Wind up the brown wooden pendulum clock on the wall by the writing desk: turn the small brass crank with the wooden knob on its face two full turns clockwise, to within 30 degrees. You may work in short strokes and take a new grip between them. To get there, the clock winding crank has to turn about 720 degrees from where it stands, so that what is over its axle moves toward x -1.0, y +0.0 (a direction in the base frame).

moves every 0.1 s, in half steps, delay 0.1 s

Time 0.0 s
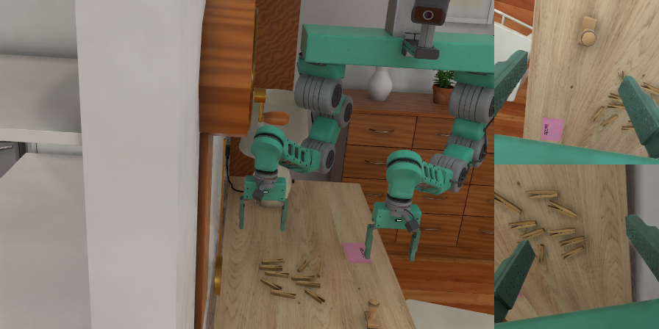C523 R522699619500600500400500500104e565672695 L605699587500600500400500500104e659666660

hold
B504500500
B515500500
B529500500
B542500500
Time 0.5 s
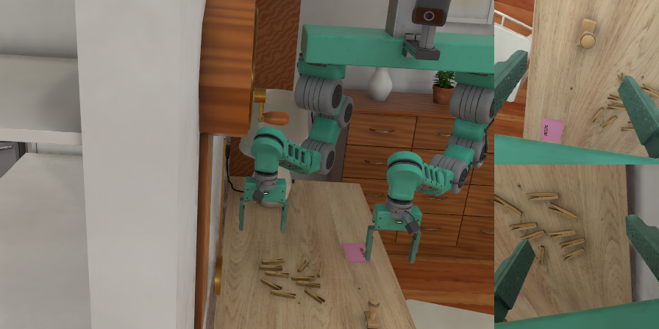C523 R522700614500600500400500500104e565672689 L605700582500600500400500500104e659666654

B552500500
B559500500
B561500500
B559500500
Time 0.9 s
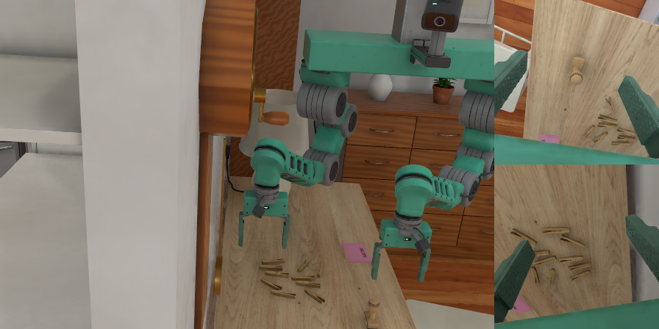C523 R523699588500600500400500500104e566672664 L605699557500600500400500500104e659666629

B553500500
B543500500
B532500500
B518500500
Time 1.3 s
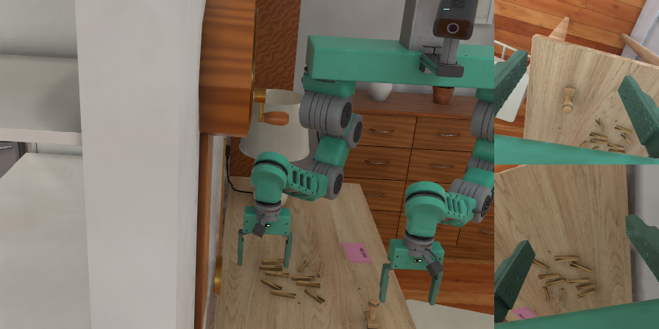C523 R523699569500600500400500500104e566672648 L605699538500600500400500500104e659666613

hold
hold
hold
hold
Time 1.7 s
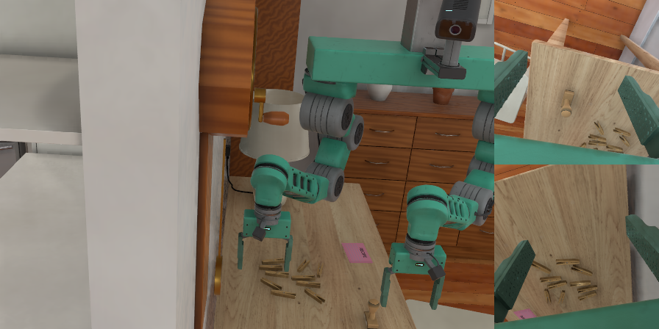C523 R523700568500600500400500500104e566672643 L605699536500600500400500500104e659666608

hold
hold
hold
R499500496501490504491
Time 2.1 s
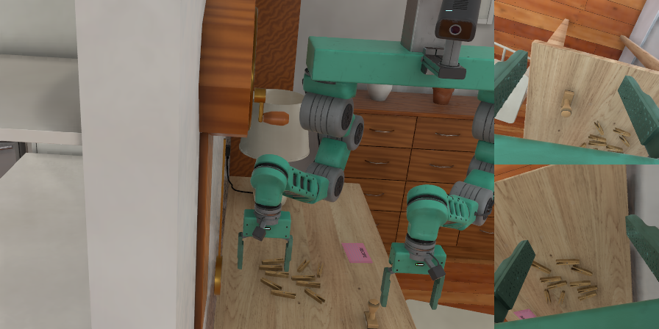C523 R523699567500600500400500500104e566672643 L605699536500600500400500500104e659666608

R497500488503476507482
R496496478508454514500
R491494467515434522474
R491486456521416526500e480488467
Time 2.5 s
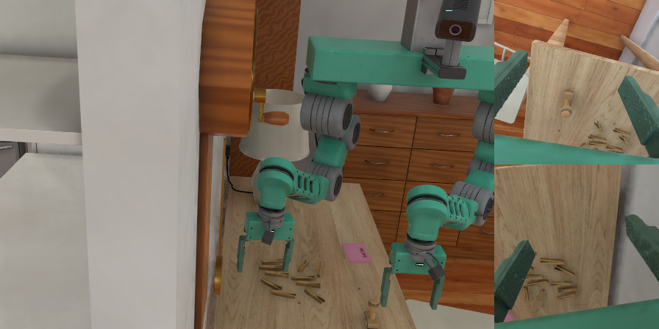C523 R522699563489599505406491468102e563670641 L605699536500600500400500500104e659666608

R492478447526404526467e480496456
R494468442532402526500e484494448
R495460439538402526474e489486444 Le500500500
R496450437544404523500
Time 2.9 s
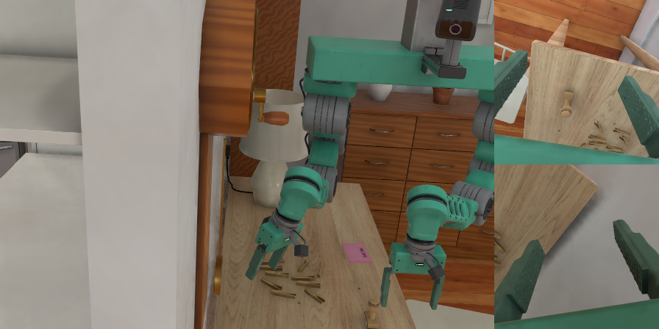C523 R520694553467594510445490417073e561669633 L605699536500600500400500500104e659666608

R498444434548406524500e499480438
R501436433554410522500e502490430
R505428431558412522500e505488425
R505416431563416522500e511476429
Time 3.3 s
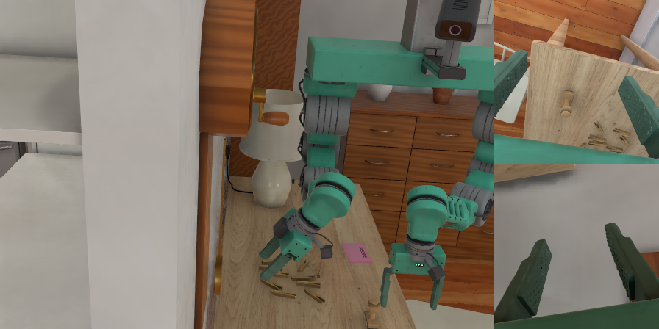C523 R520679536441580513516528405060e560663616 L605699536500600500400500500104e659666608

R506414433569418522500e513476430
R508404432573422521500
R510398434577428521500e520466436
R512388439580432522500e521472434
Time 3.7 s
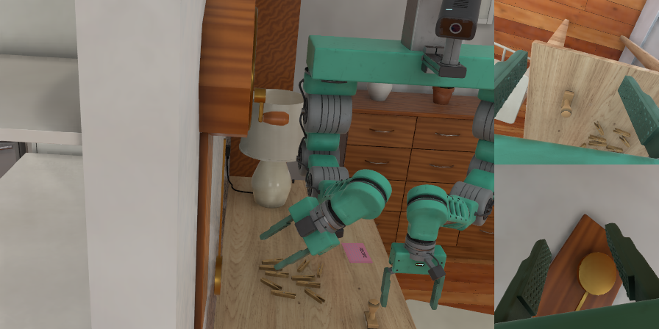C523 R522661524424564513549568446060e563658605 L605699536500600500400500500104e659666608

R514386443582438521500
R514382449582444523500
R516382453582450523500e520456458
R518380458584456522500e521458461 Le500502500
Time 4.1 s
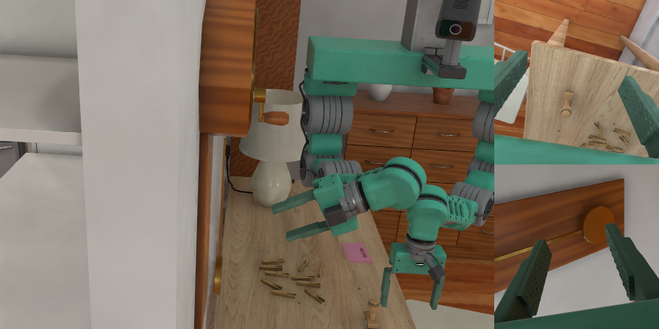C523 R525633511409541509542587527060e569646590 L605699536500600500400500500104e659666608

R520376464585462524500
R520376470585468524500
R523376476585472524500e518460474
R523374482582478523500
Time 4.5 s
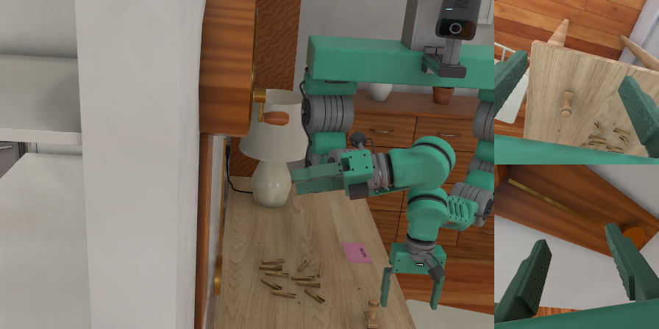C523 R529610505403522505518562576060e572637586 L605699536500600500400500500104e659667608

R525376488581482524500e516466481
R522394496568488520500e516476485
R519418499554492517500e512480493 Le500502500
R513444501537496513500
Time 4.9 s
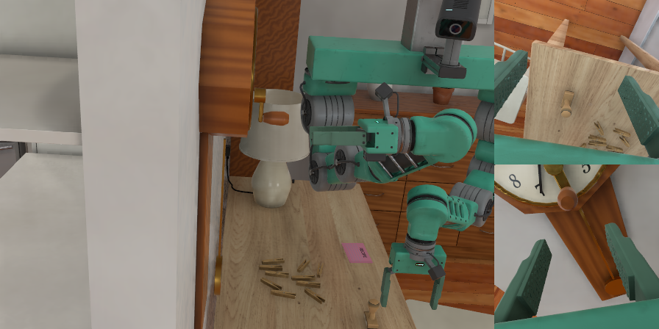C523 R534586503400505502502514599060e576630581 L605699536500600500400500500104e659667608

R509468501522498506500
R504486500510498503500
hold
hold
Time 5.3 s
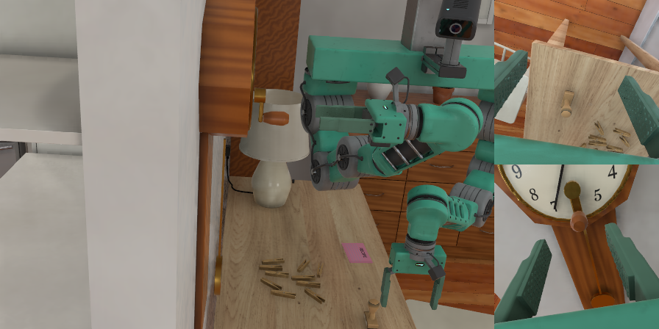C523 R536579503400500500500500600060e577627581 L605699536500600500400500500104e659667608

hold
R481502501500500500484e490496506 Le500502500
R462506502e483508505
R443508503e488514503 Le501492502
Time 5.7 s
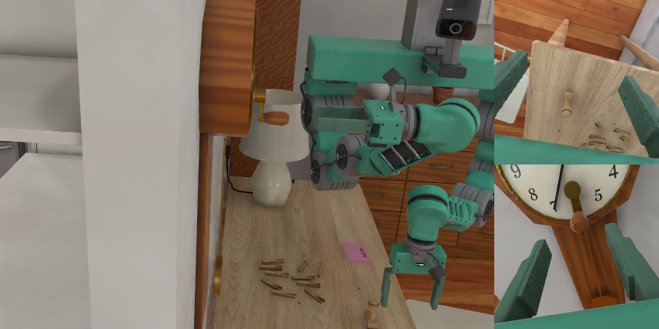C523 R533580503400500500500500600060e576626582 L606699536500600500400500500104e659667608

R437508504501502502500
R437504504
R444506501500500500500
R460498503
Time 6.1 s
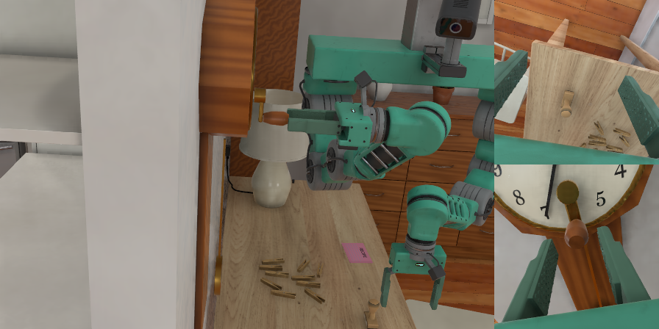C523 R519581503400500501501500600044e570630583 L605699536500600500400500500104e659666608

R472500500500500500471
R485500500
R492500501
R498500501
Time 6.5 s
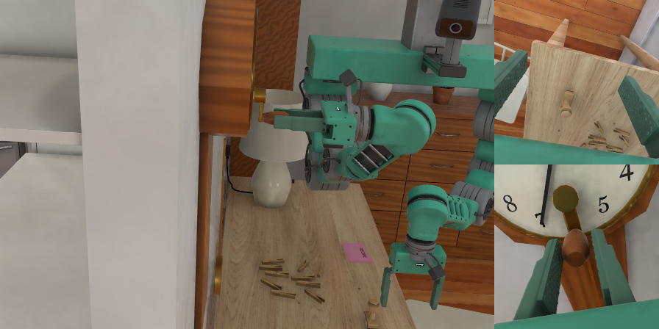C523 R515581504400500501501500600027e568630583 L605699536500600500400500500104e659666608

hold
hold
hold
hold
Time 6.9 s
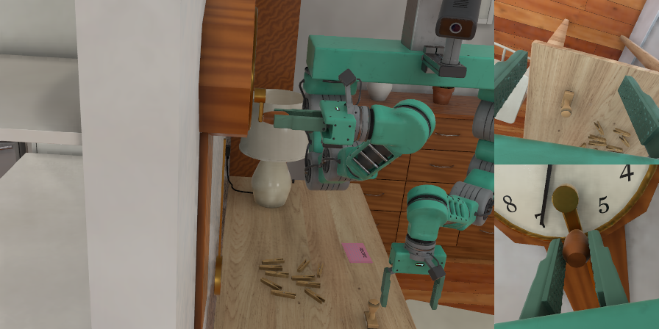C523 R515581504400500501501499600025e568631583 L605699536500600500400500500104e659666608

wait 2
R500500496480500499500
R499498487459500499500
R500494478432500501500
R500488472413498502500
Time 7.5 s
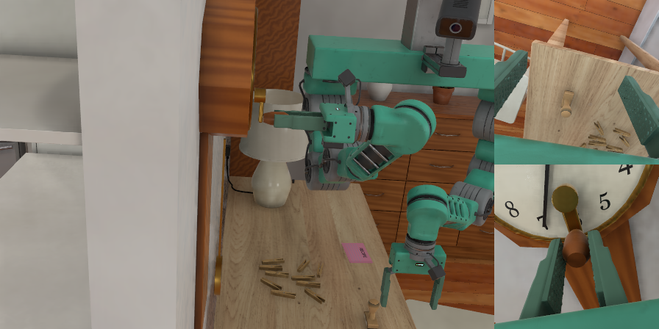C523 R515581502400500501501520598025e568630580 L605699536500600500400500500104e659666608

R499480470397498502500
R500472472391498502500
R499462477385498503500
R500458485387498502500
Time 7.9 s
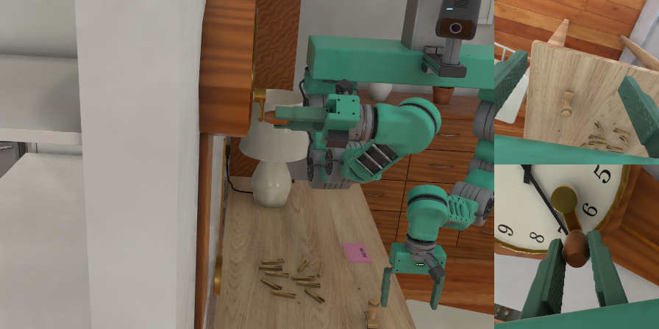C523 R515577495400500501501582557025e569627573 L606699536500600500400500500104e659666608

R500454496387498504500
R500452504386500505500
R500452515386500505500
R500454526386502505500
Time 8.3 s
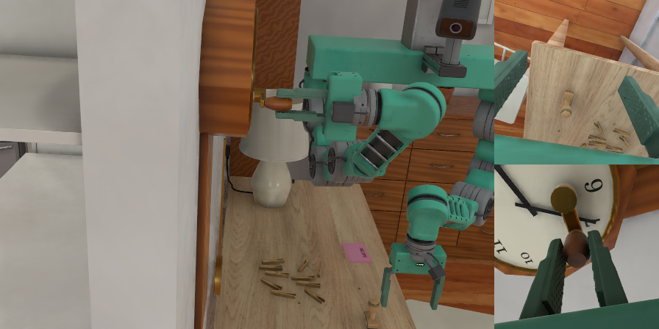C523 R515570493400501500501599486025e569625569 L606699536500600500400500500104e659666608

R501460534387502504500
R502468542387502502500
R501480547387500502500
R500488548389502503500
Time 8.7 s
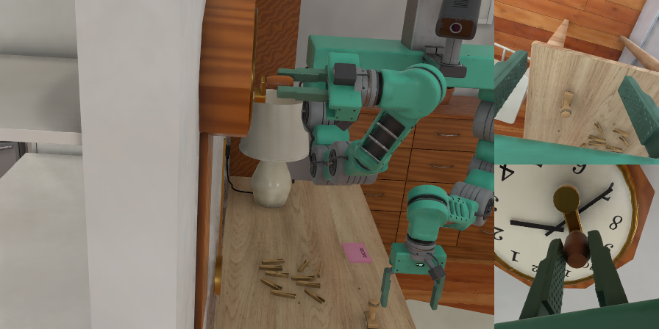C523 R515562499400500500500545411025e570628568 L605699536500600500400500500104e659666608

R500500548389502501500
R501508545389502501500
R501518540389502501500
R500524537389502501500
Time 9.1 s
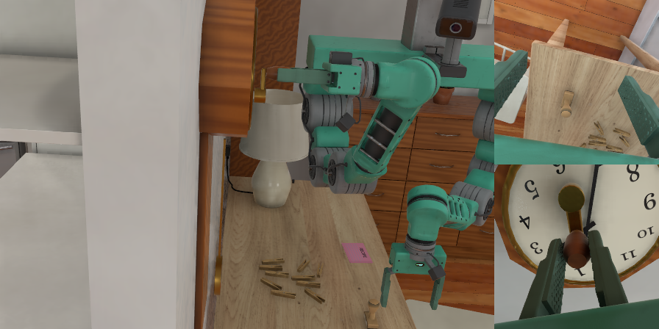C523 R515562507400500500500473404025e570633569 L605699536500600500400500500104e659666608

R499532530386502500500
R501536523388500499500
R500540515388500499500
R500542506388502499500
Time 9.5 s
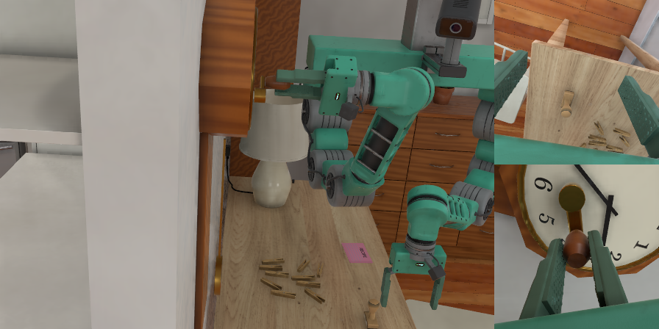C523 R515569513400499500501406466025e570645571 L605699536500600500400500500104e659666608

R499542498388502499500
R500540489390500499500
R500536478388500499500
R500530472388500499500
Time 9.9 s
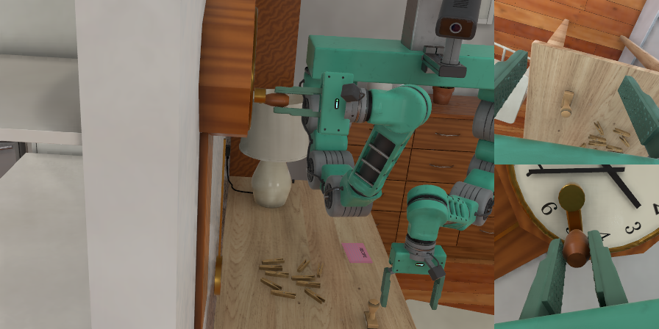C523 R515577511400499501501412548025e570650571 L605699536500600500400500500104e659666608

R498522468395500501500
R500514468406498501500
R500508472425498502500
R500504478446498500515
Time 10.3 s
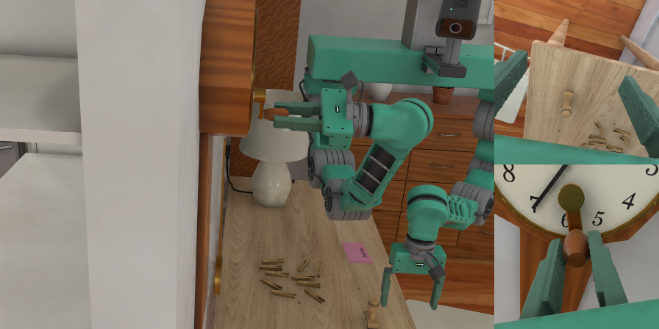C523 R515581506400500501501462592025e570650569 L605699536500600500400500500104e659666608

R499502487474498500512
hold
R499500498500498500500
hold
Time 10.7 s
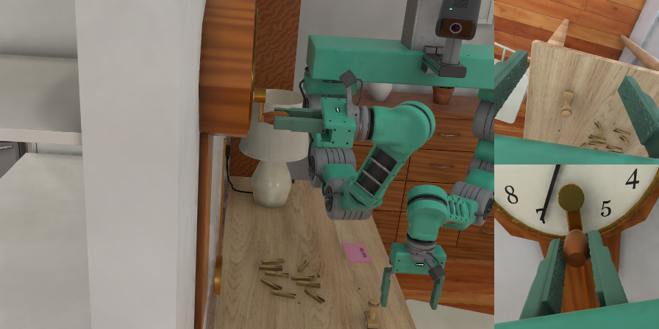C523 R515581503400500501501486599027e570649568 L605699536500600500400500500104e659666608

hold
R500500500504500500500
R500500500520500501500
R501500502540500499500
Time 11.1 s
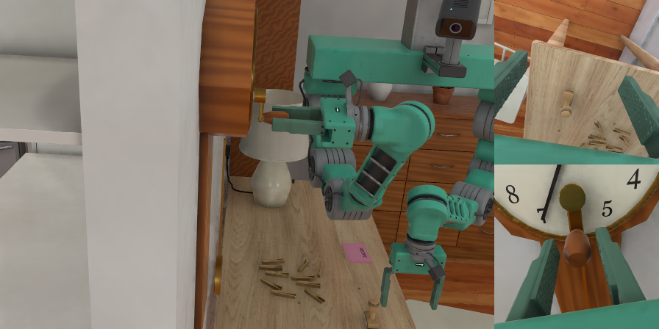C523 R515581503400500501501484599038e570649568 L605699536500600500400500500104e659666608

R501500504566500499500
R501500504586500500500
R501502502601500499500
R500500500611500497500
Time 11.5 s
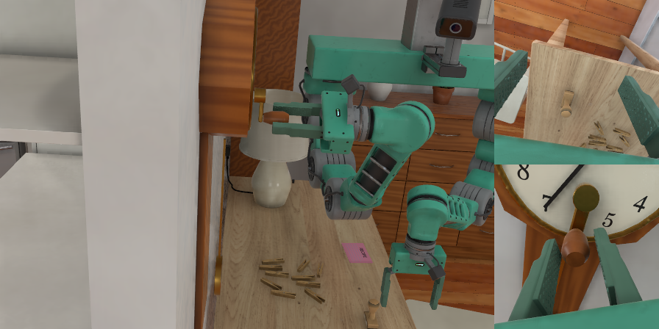C523 R515581504400499501501443582037e570649569 L605699536500600500400500500104e659666608

R499500498613500498500
R498500501614500500500
R498500501616500499500
R500500500616502499500
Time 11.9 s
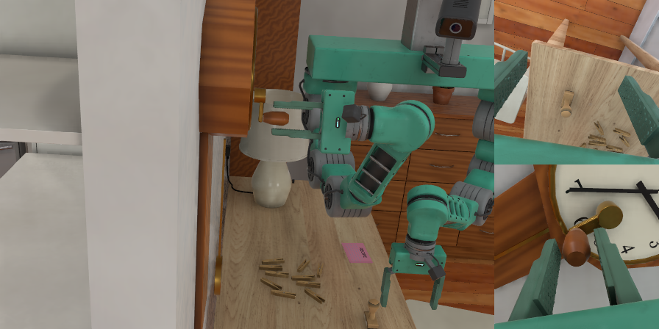C523 R515581504400500500500401514037e570648570 L605699536500600500400500500104e659666608

R500498500616502499500
R500500500613500498500
R500500500613500498500
R500502500614500500500
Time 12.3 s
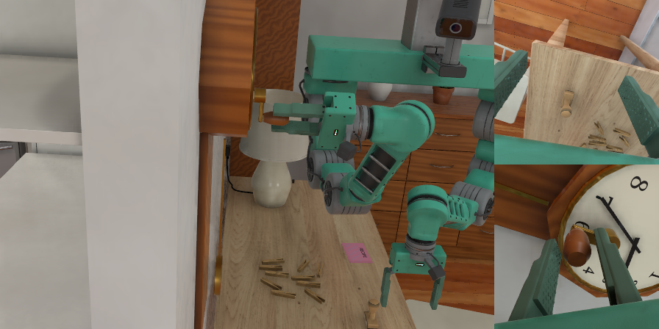C523 R515581504400500501499432427037e569646571 L605699536500600500400500500104e659666608

R500500500616500499500
R500500500614500500500
R500500500613500498500
R502502499613500498500
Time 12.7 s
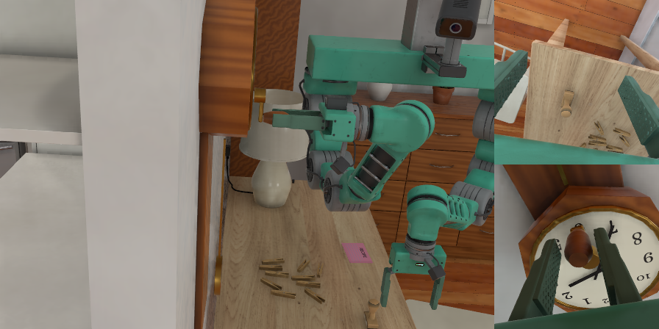C523 R515581504400499501499500400037e569645572 L605699536500600500400500500104e659666608

R500498500616500499500
R500500500616500499500
R500500500613500498500
R500500500613500498500
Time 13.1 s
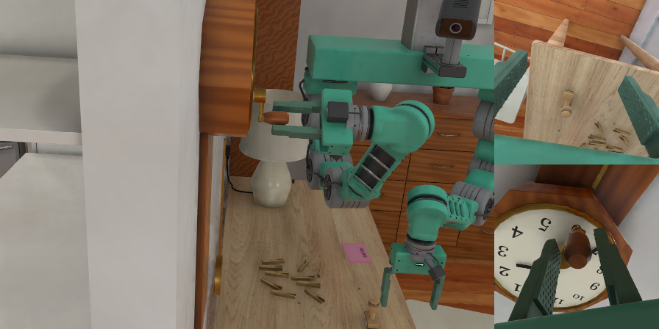C523 R515581504400500501499575434037e569644574 L605699536500600500400500500104e659666608

R500500500614500500500
R500500500614500500500
R500500500613500498500
R500498500615500497500
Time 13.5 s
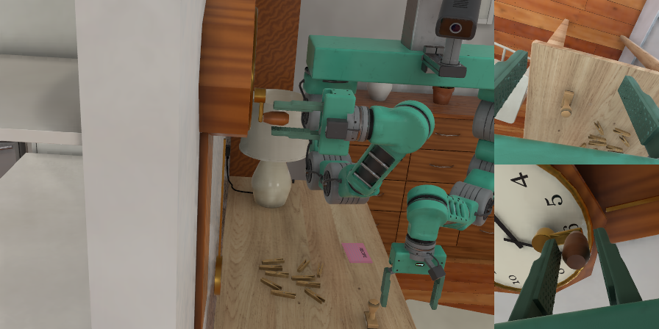C523 R515581504400499501499599513037e569642575 L605699536500600500400500500104e659666608

R500500500614500500500
R500500500614500500500
R500500500605500499500
R500498500592502500500
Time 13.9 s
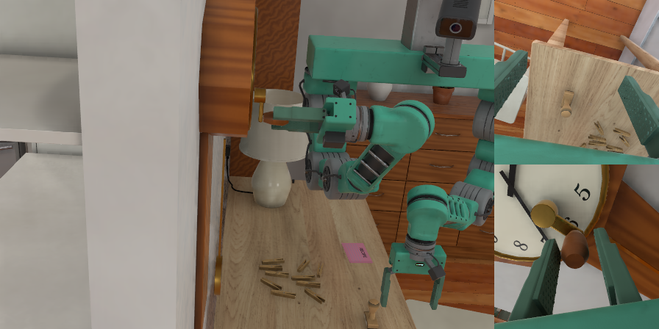C523 R515581504400500500500548588037e569639578 L605699536500600500400500500104e659666608

R500500500571502500500
R500502500549500498478
R500500500527500498500
R500500500511500500500
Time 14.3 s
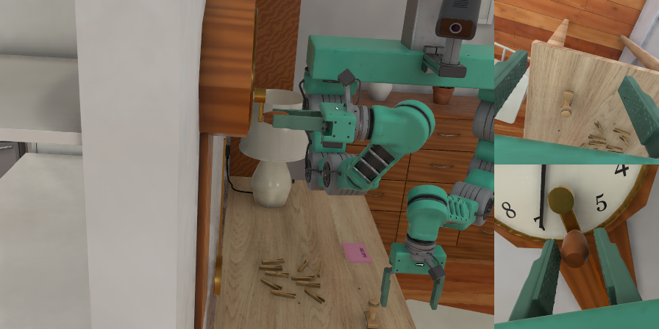C523 R515581504400500501501502600037e568638578 L605699536500600500400500500104e659666608

R500500500503500501500
R500500500
hold
hold
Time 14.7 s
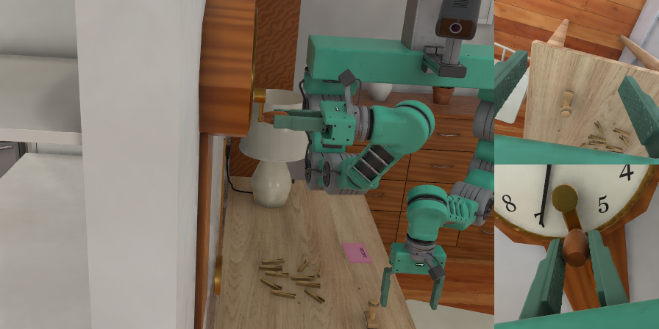C523 R515581504400500501501499600025e568638579 L605699536500600500400500500104e659666608

hold
hold
R500498494480500499500
R501498487459500499500
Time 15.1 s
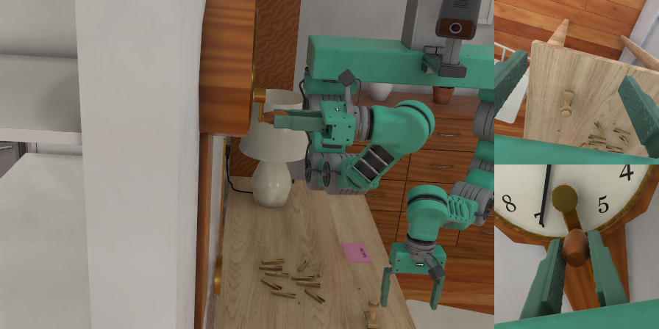C523 R515581504400500501501499600025e568638579 L605699536500600500400500500104e659666608

R500492478434500501500
R500486472413500502500
R501478470397500502500
R500470472389498503500
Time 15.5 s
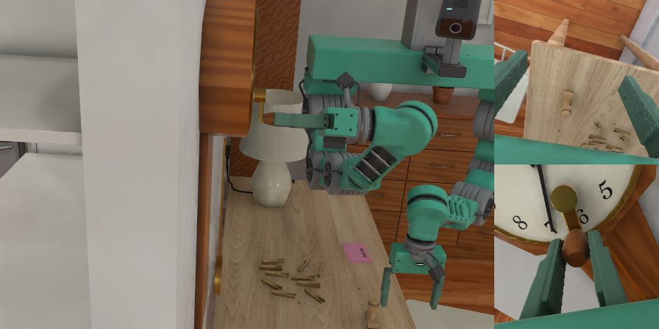C523 R515580499400500501501544590025e569636574 L605699536500600500400500500104e659666608

R500462478387498504500
R500456485387498502500
R500452496387498504500
R500446504386500505500
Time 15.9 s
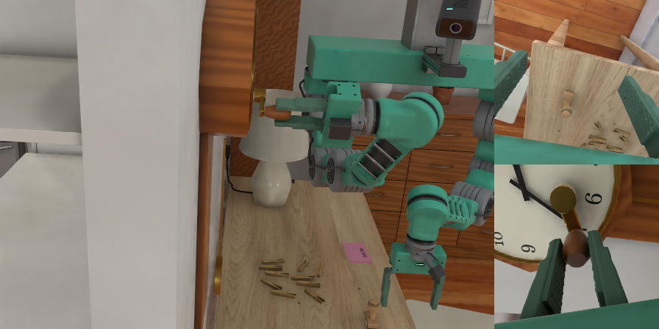C523 R515573493400501501501598518025e569630567 L606699536500600500400500500104e659666608

R500446517387500504500
R501450525387500504500
R501458534387502504500
R501468540387502502500
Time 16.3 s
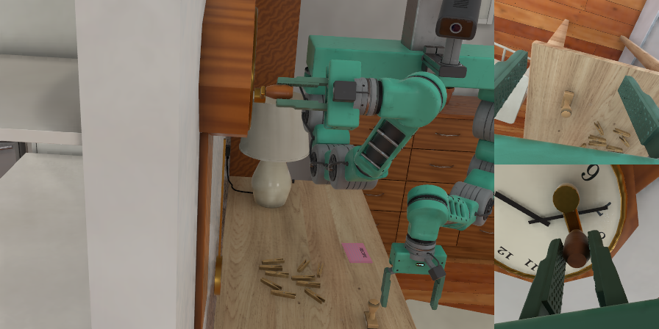C523 R515565495400500500500585447025e570628565 L605699536500600500400500500104e659666608

R501478545387502502500
R501488547387502502500
R501498547389502501500
R501508545389502501500
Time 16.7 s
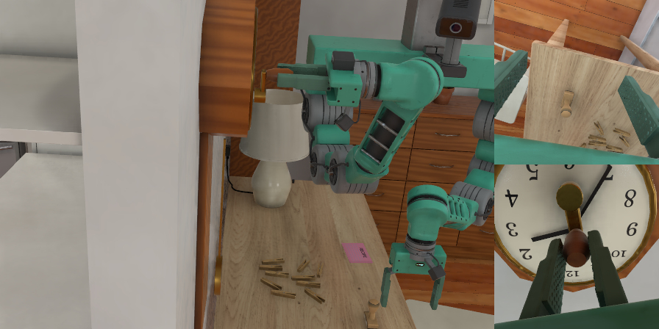C523 R515561503400500500500515401025e570631566 L605699536500600500400500500104e659666608

R501518540389502501500
R501524536387502502500
R501532530386500500500
R501538523386500500500
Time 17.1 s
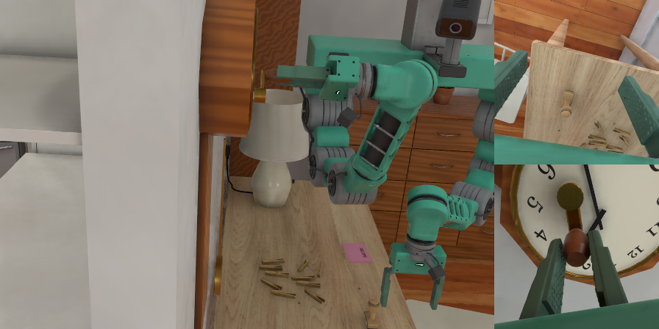C523 R515565511400499500500428430025e570642568 L605699536500600500400500500104e659666608

R501540513388500499500
R500542504388502499500
R500542494388500499500
R500540485388500499500
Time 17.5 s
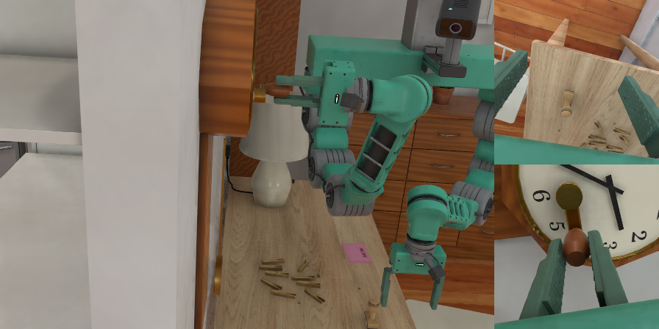C523 R515572514400499501501400497025e570648569 L605699536500600500400500500104e659666608

R500534474386498500500
R500528468388498499500
R499518464394498499500
R500510463403498500500
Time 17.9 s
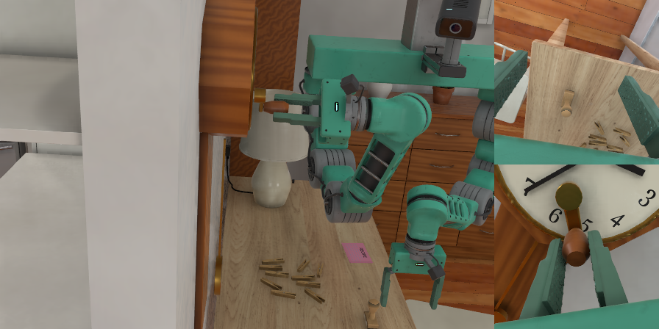C523 R515579510400499501501431573025e570652569 L605699536500600500400500500104e659666608

R500502468425498502500
R499496477449498501500
R500494485472498500500
hold
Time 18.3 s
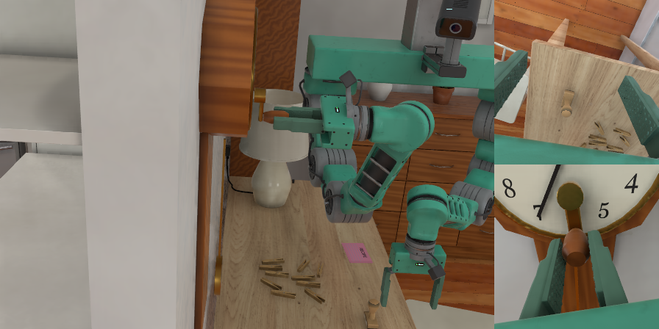C523 R515581504400500501501482598025e570650567 L606699536500600500400500500104e659666608

R500494496
hold
R500498496501500502540
R499498498501500502540
R501498502503498501540
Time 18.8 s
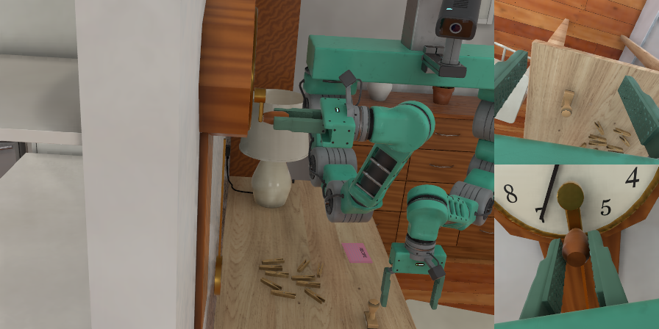C523 R515581503400500501501487599025e570650567 L606699536500600500400500500104e659666608

R503500501503498501540
R506502500502500499539
R509502501
R513500501
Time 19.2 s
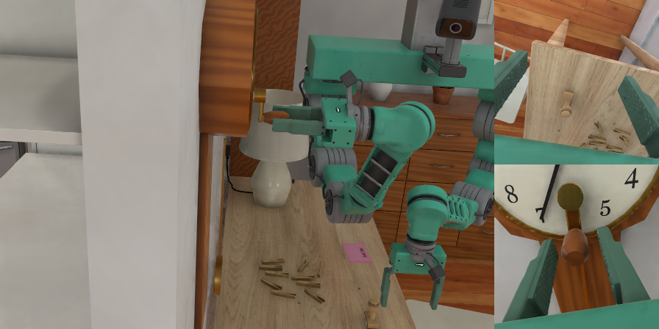C523 R515581504400500501501486599048e570650567 L605699536500600500400500500104e659666608

R523500499
R539500500
R559500498
R573500499
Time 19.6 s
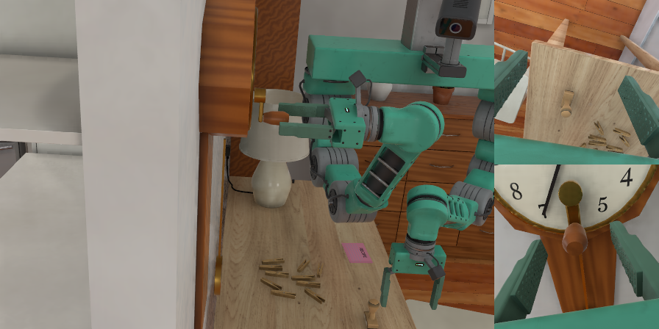C523 R521581504400500501501486599070e573650567 L605699536500600500400500500104e659666608

R554500500
R522500500
hold
hold
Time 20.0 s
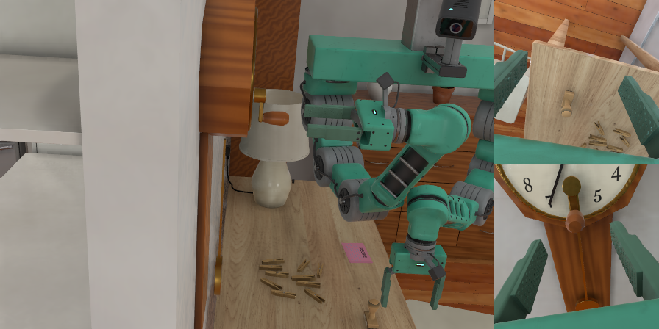C523 R531581504400500501501486599070e578649567 L606699536500600500400500500104e659666608

hold
hold
hold
Re499496509
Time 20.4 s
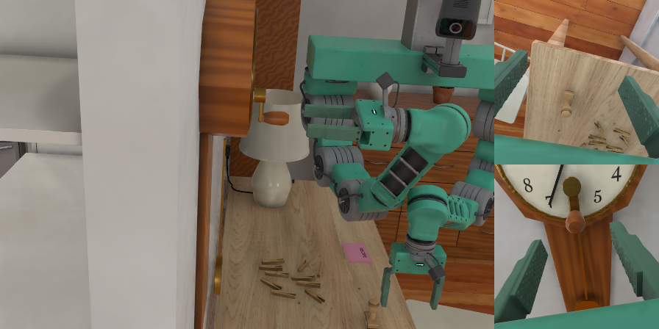C523 R531581504400500501501486599070e578649567 L605699536500600500400500500104e659666608

Re495490515
Re497486519
hold
hold
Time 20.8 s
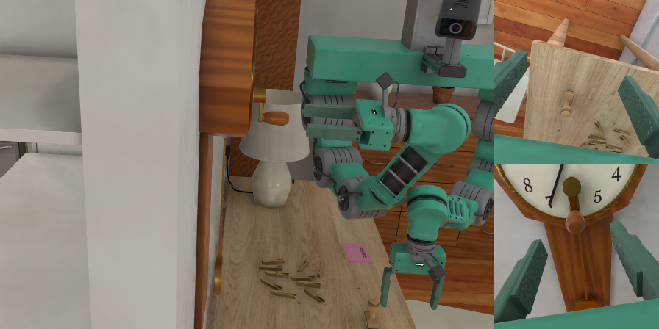C523 R531581504400500501501486599070e578648568 L605699536500600500400500500104e659666608

hold
R515488500
R530476499
R545464499
R551458499
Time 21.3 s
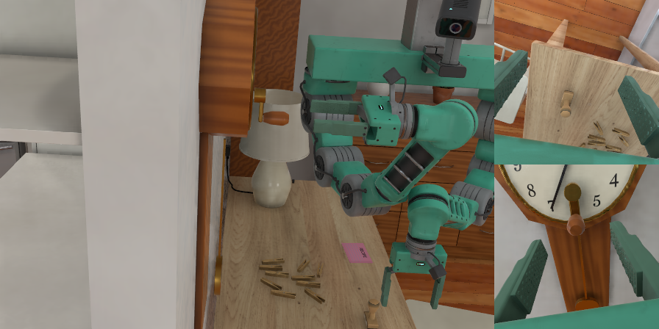C523 R535577503400500502502485599070e580644567 L606697535499600499400498499104e659666608

R554458500
R500502500500500500500 L499502503500500500500
hold
hold
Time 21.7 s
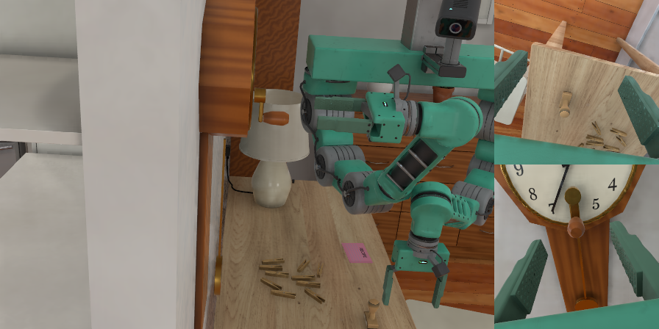C523 R536577503400500502502485599070e580643567 L606697534498600498400498498104e659666608

hold
hold
L513504501
Re500502500 L528506500e516498513
R500502500 L543508500
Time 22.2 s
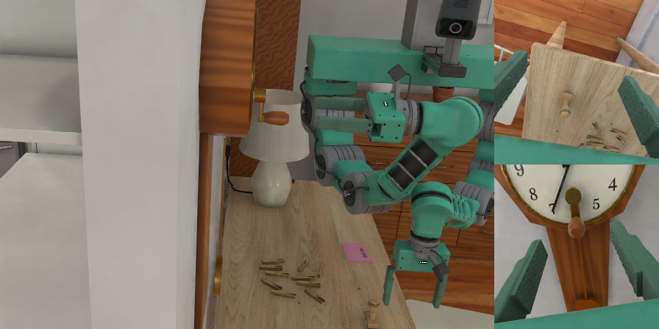C523 R536577503400500502502485599070e581644567 L608698535498600498400498499104e661666609

L554510500
L554514500
L551512499
L539508500
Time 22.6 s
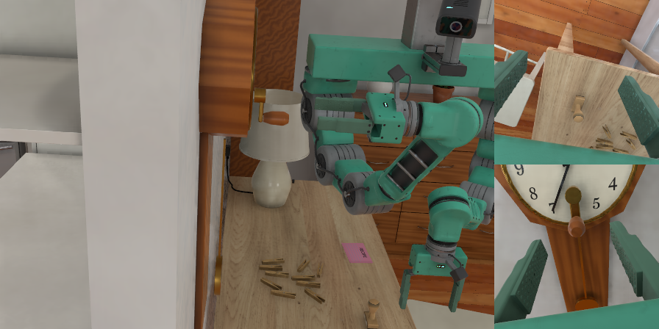C523 R536577503400500502502485599070e581644567 L617700535498600498400498499104e665667612

L526504500
L513502499
hold
L500500500
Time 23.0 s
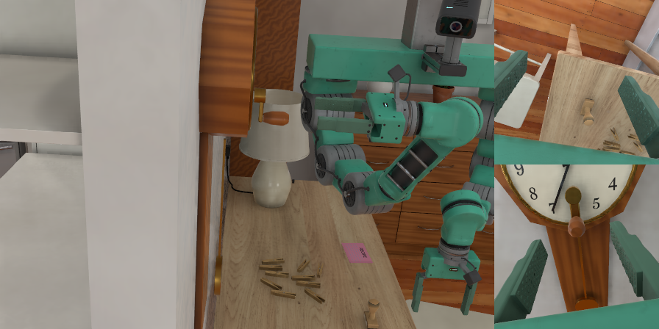C523 R536577503400500502502485599070e580644567 L623701535498600498400498499104e667668614

hold
hold
hold
hold
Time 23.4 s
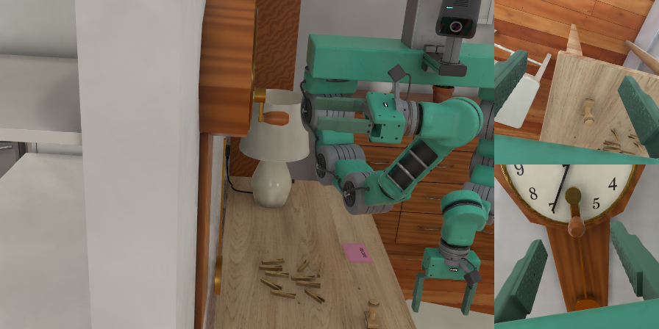C523 R536577503400500502502485599070e581644567 L624701535498600498400498499104e667668614

hold
hold
hold
hold
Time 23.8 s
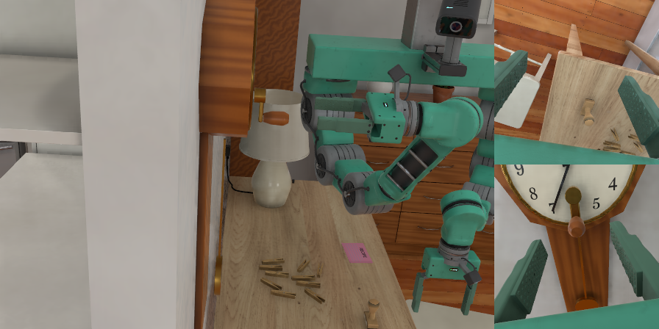C523 R536577503400500502502485599070e581644567 L623701535498600498400498499104e667668614

done
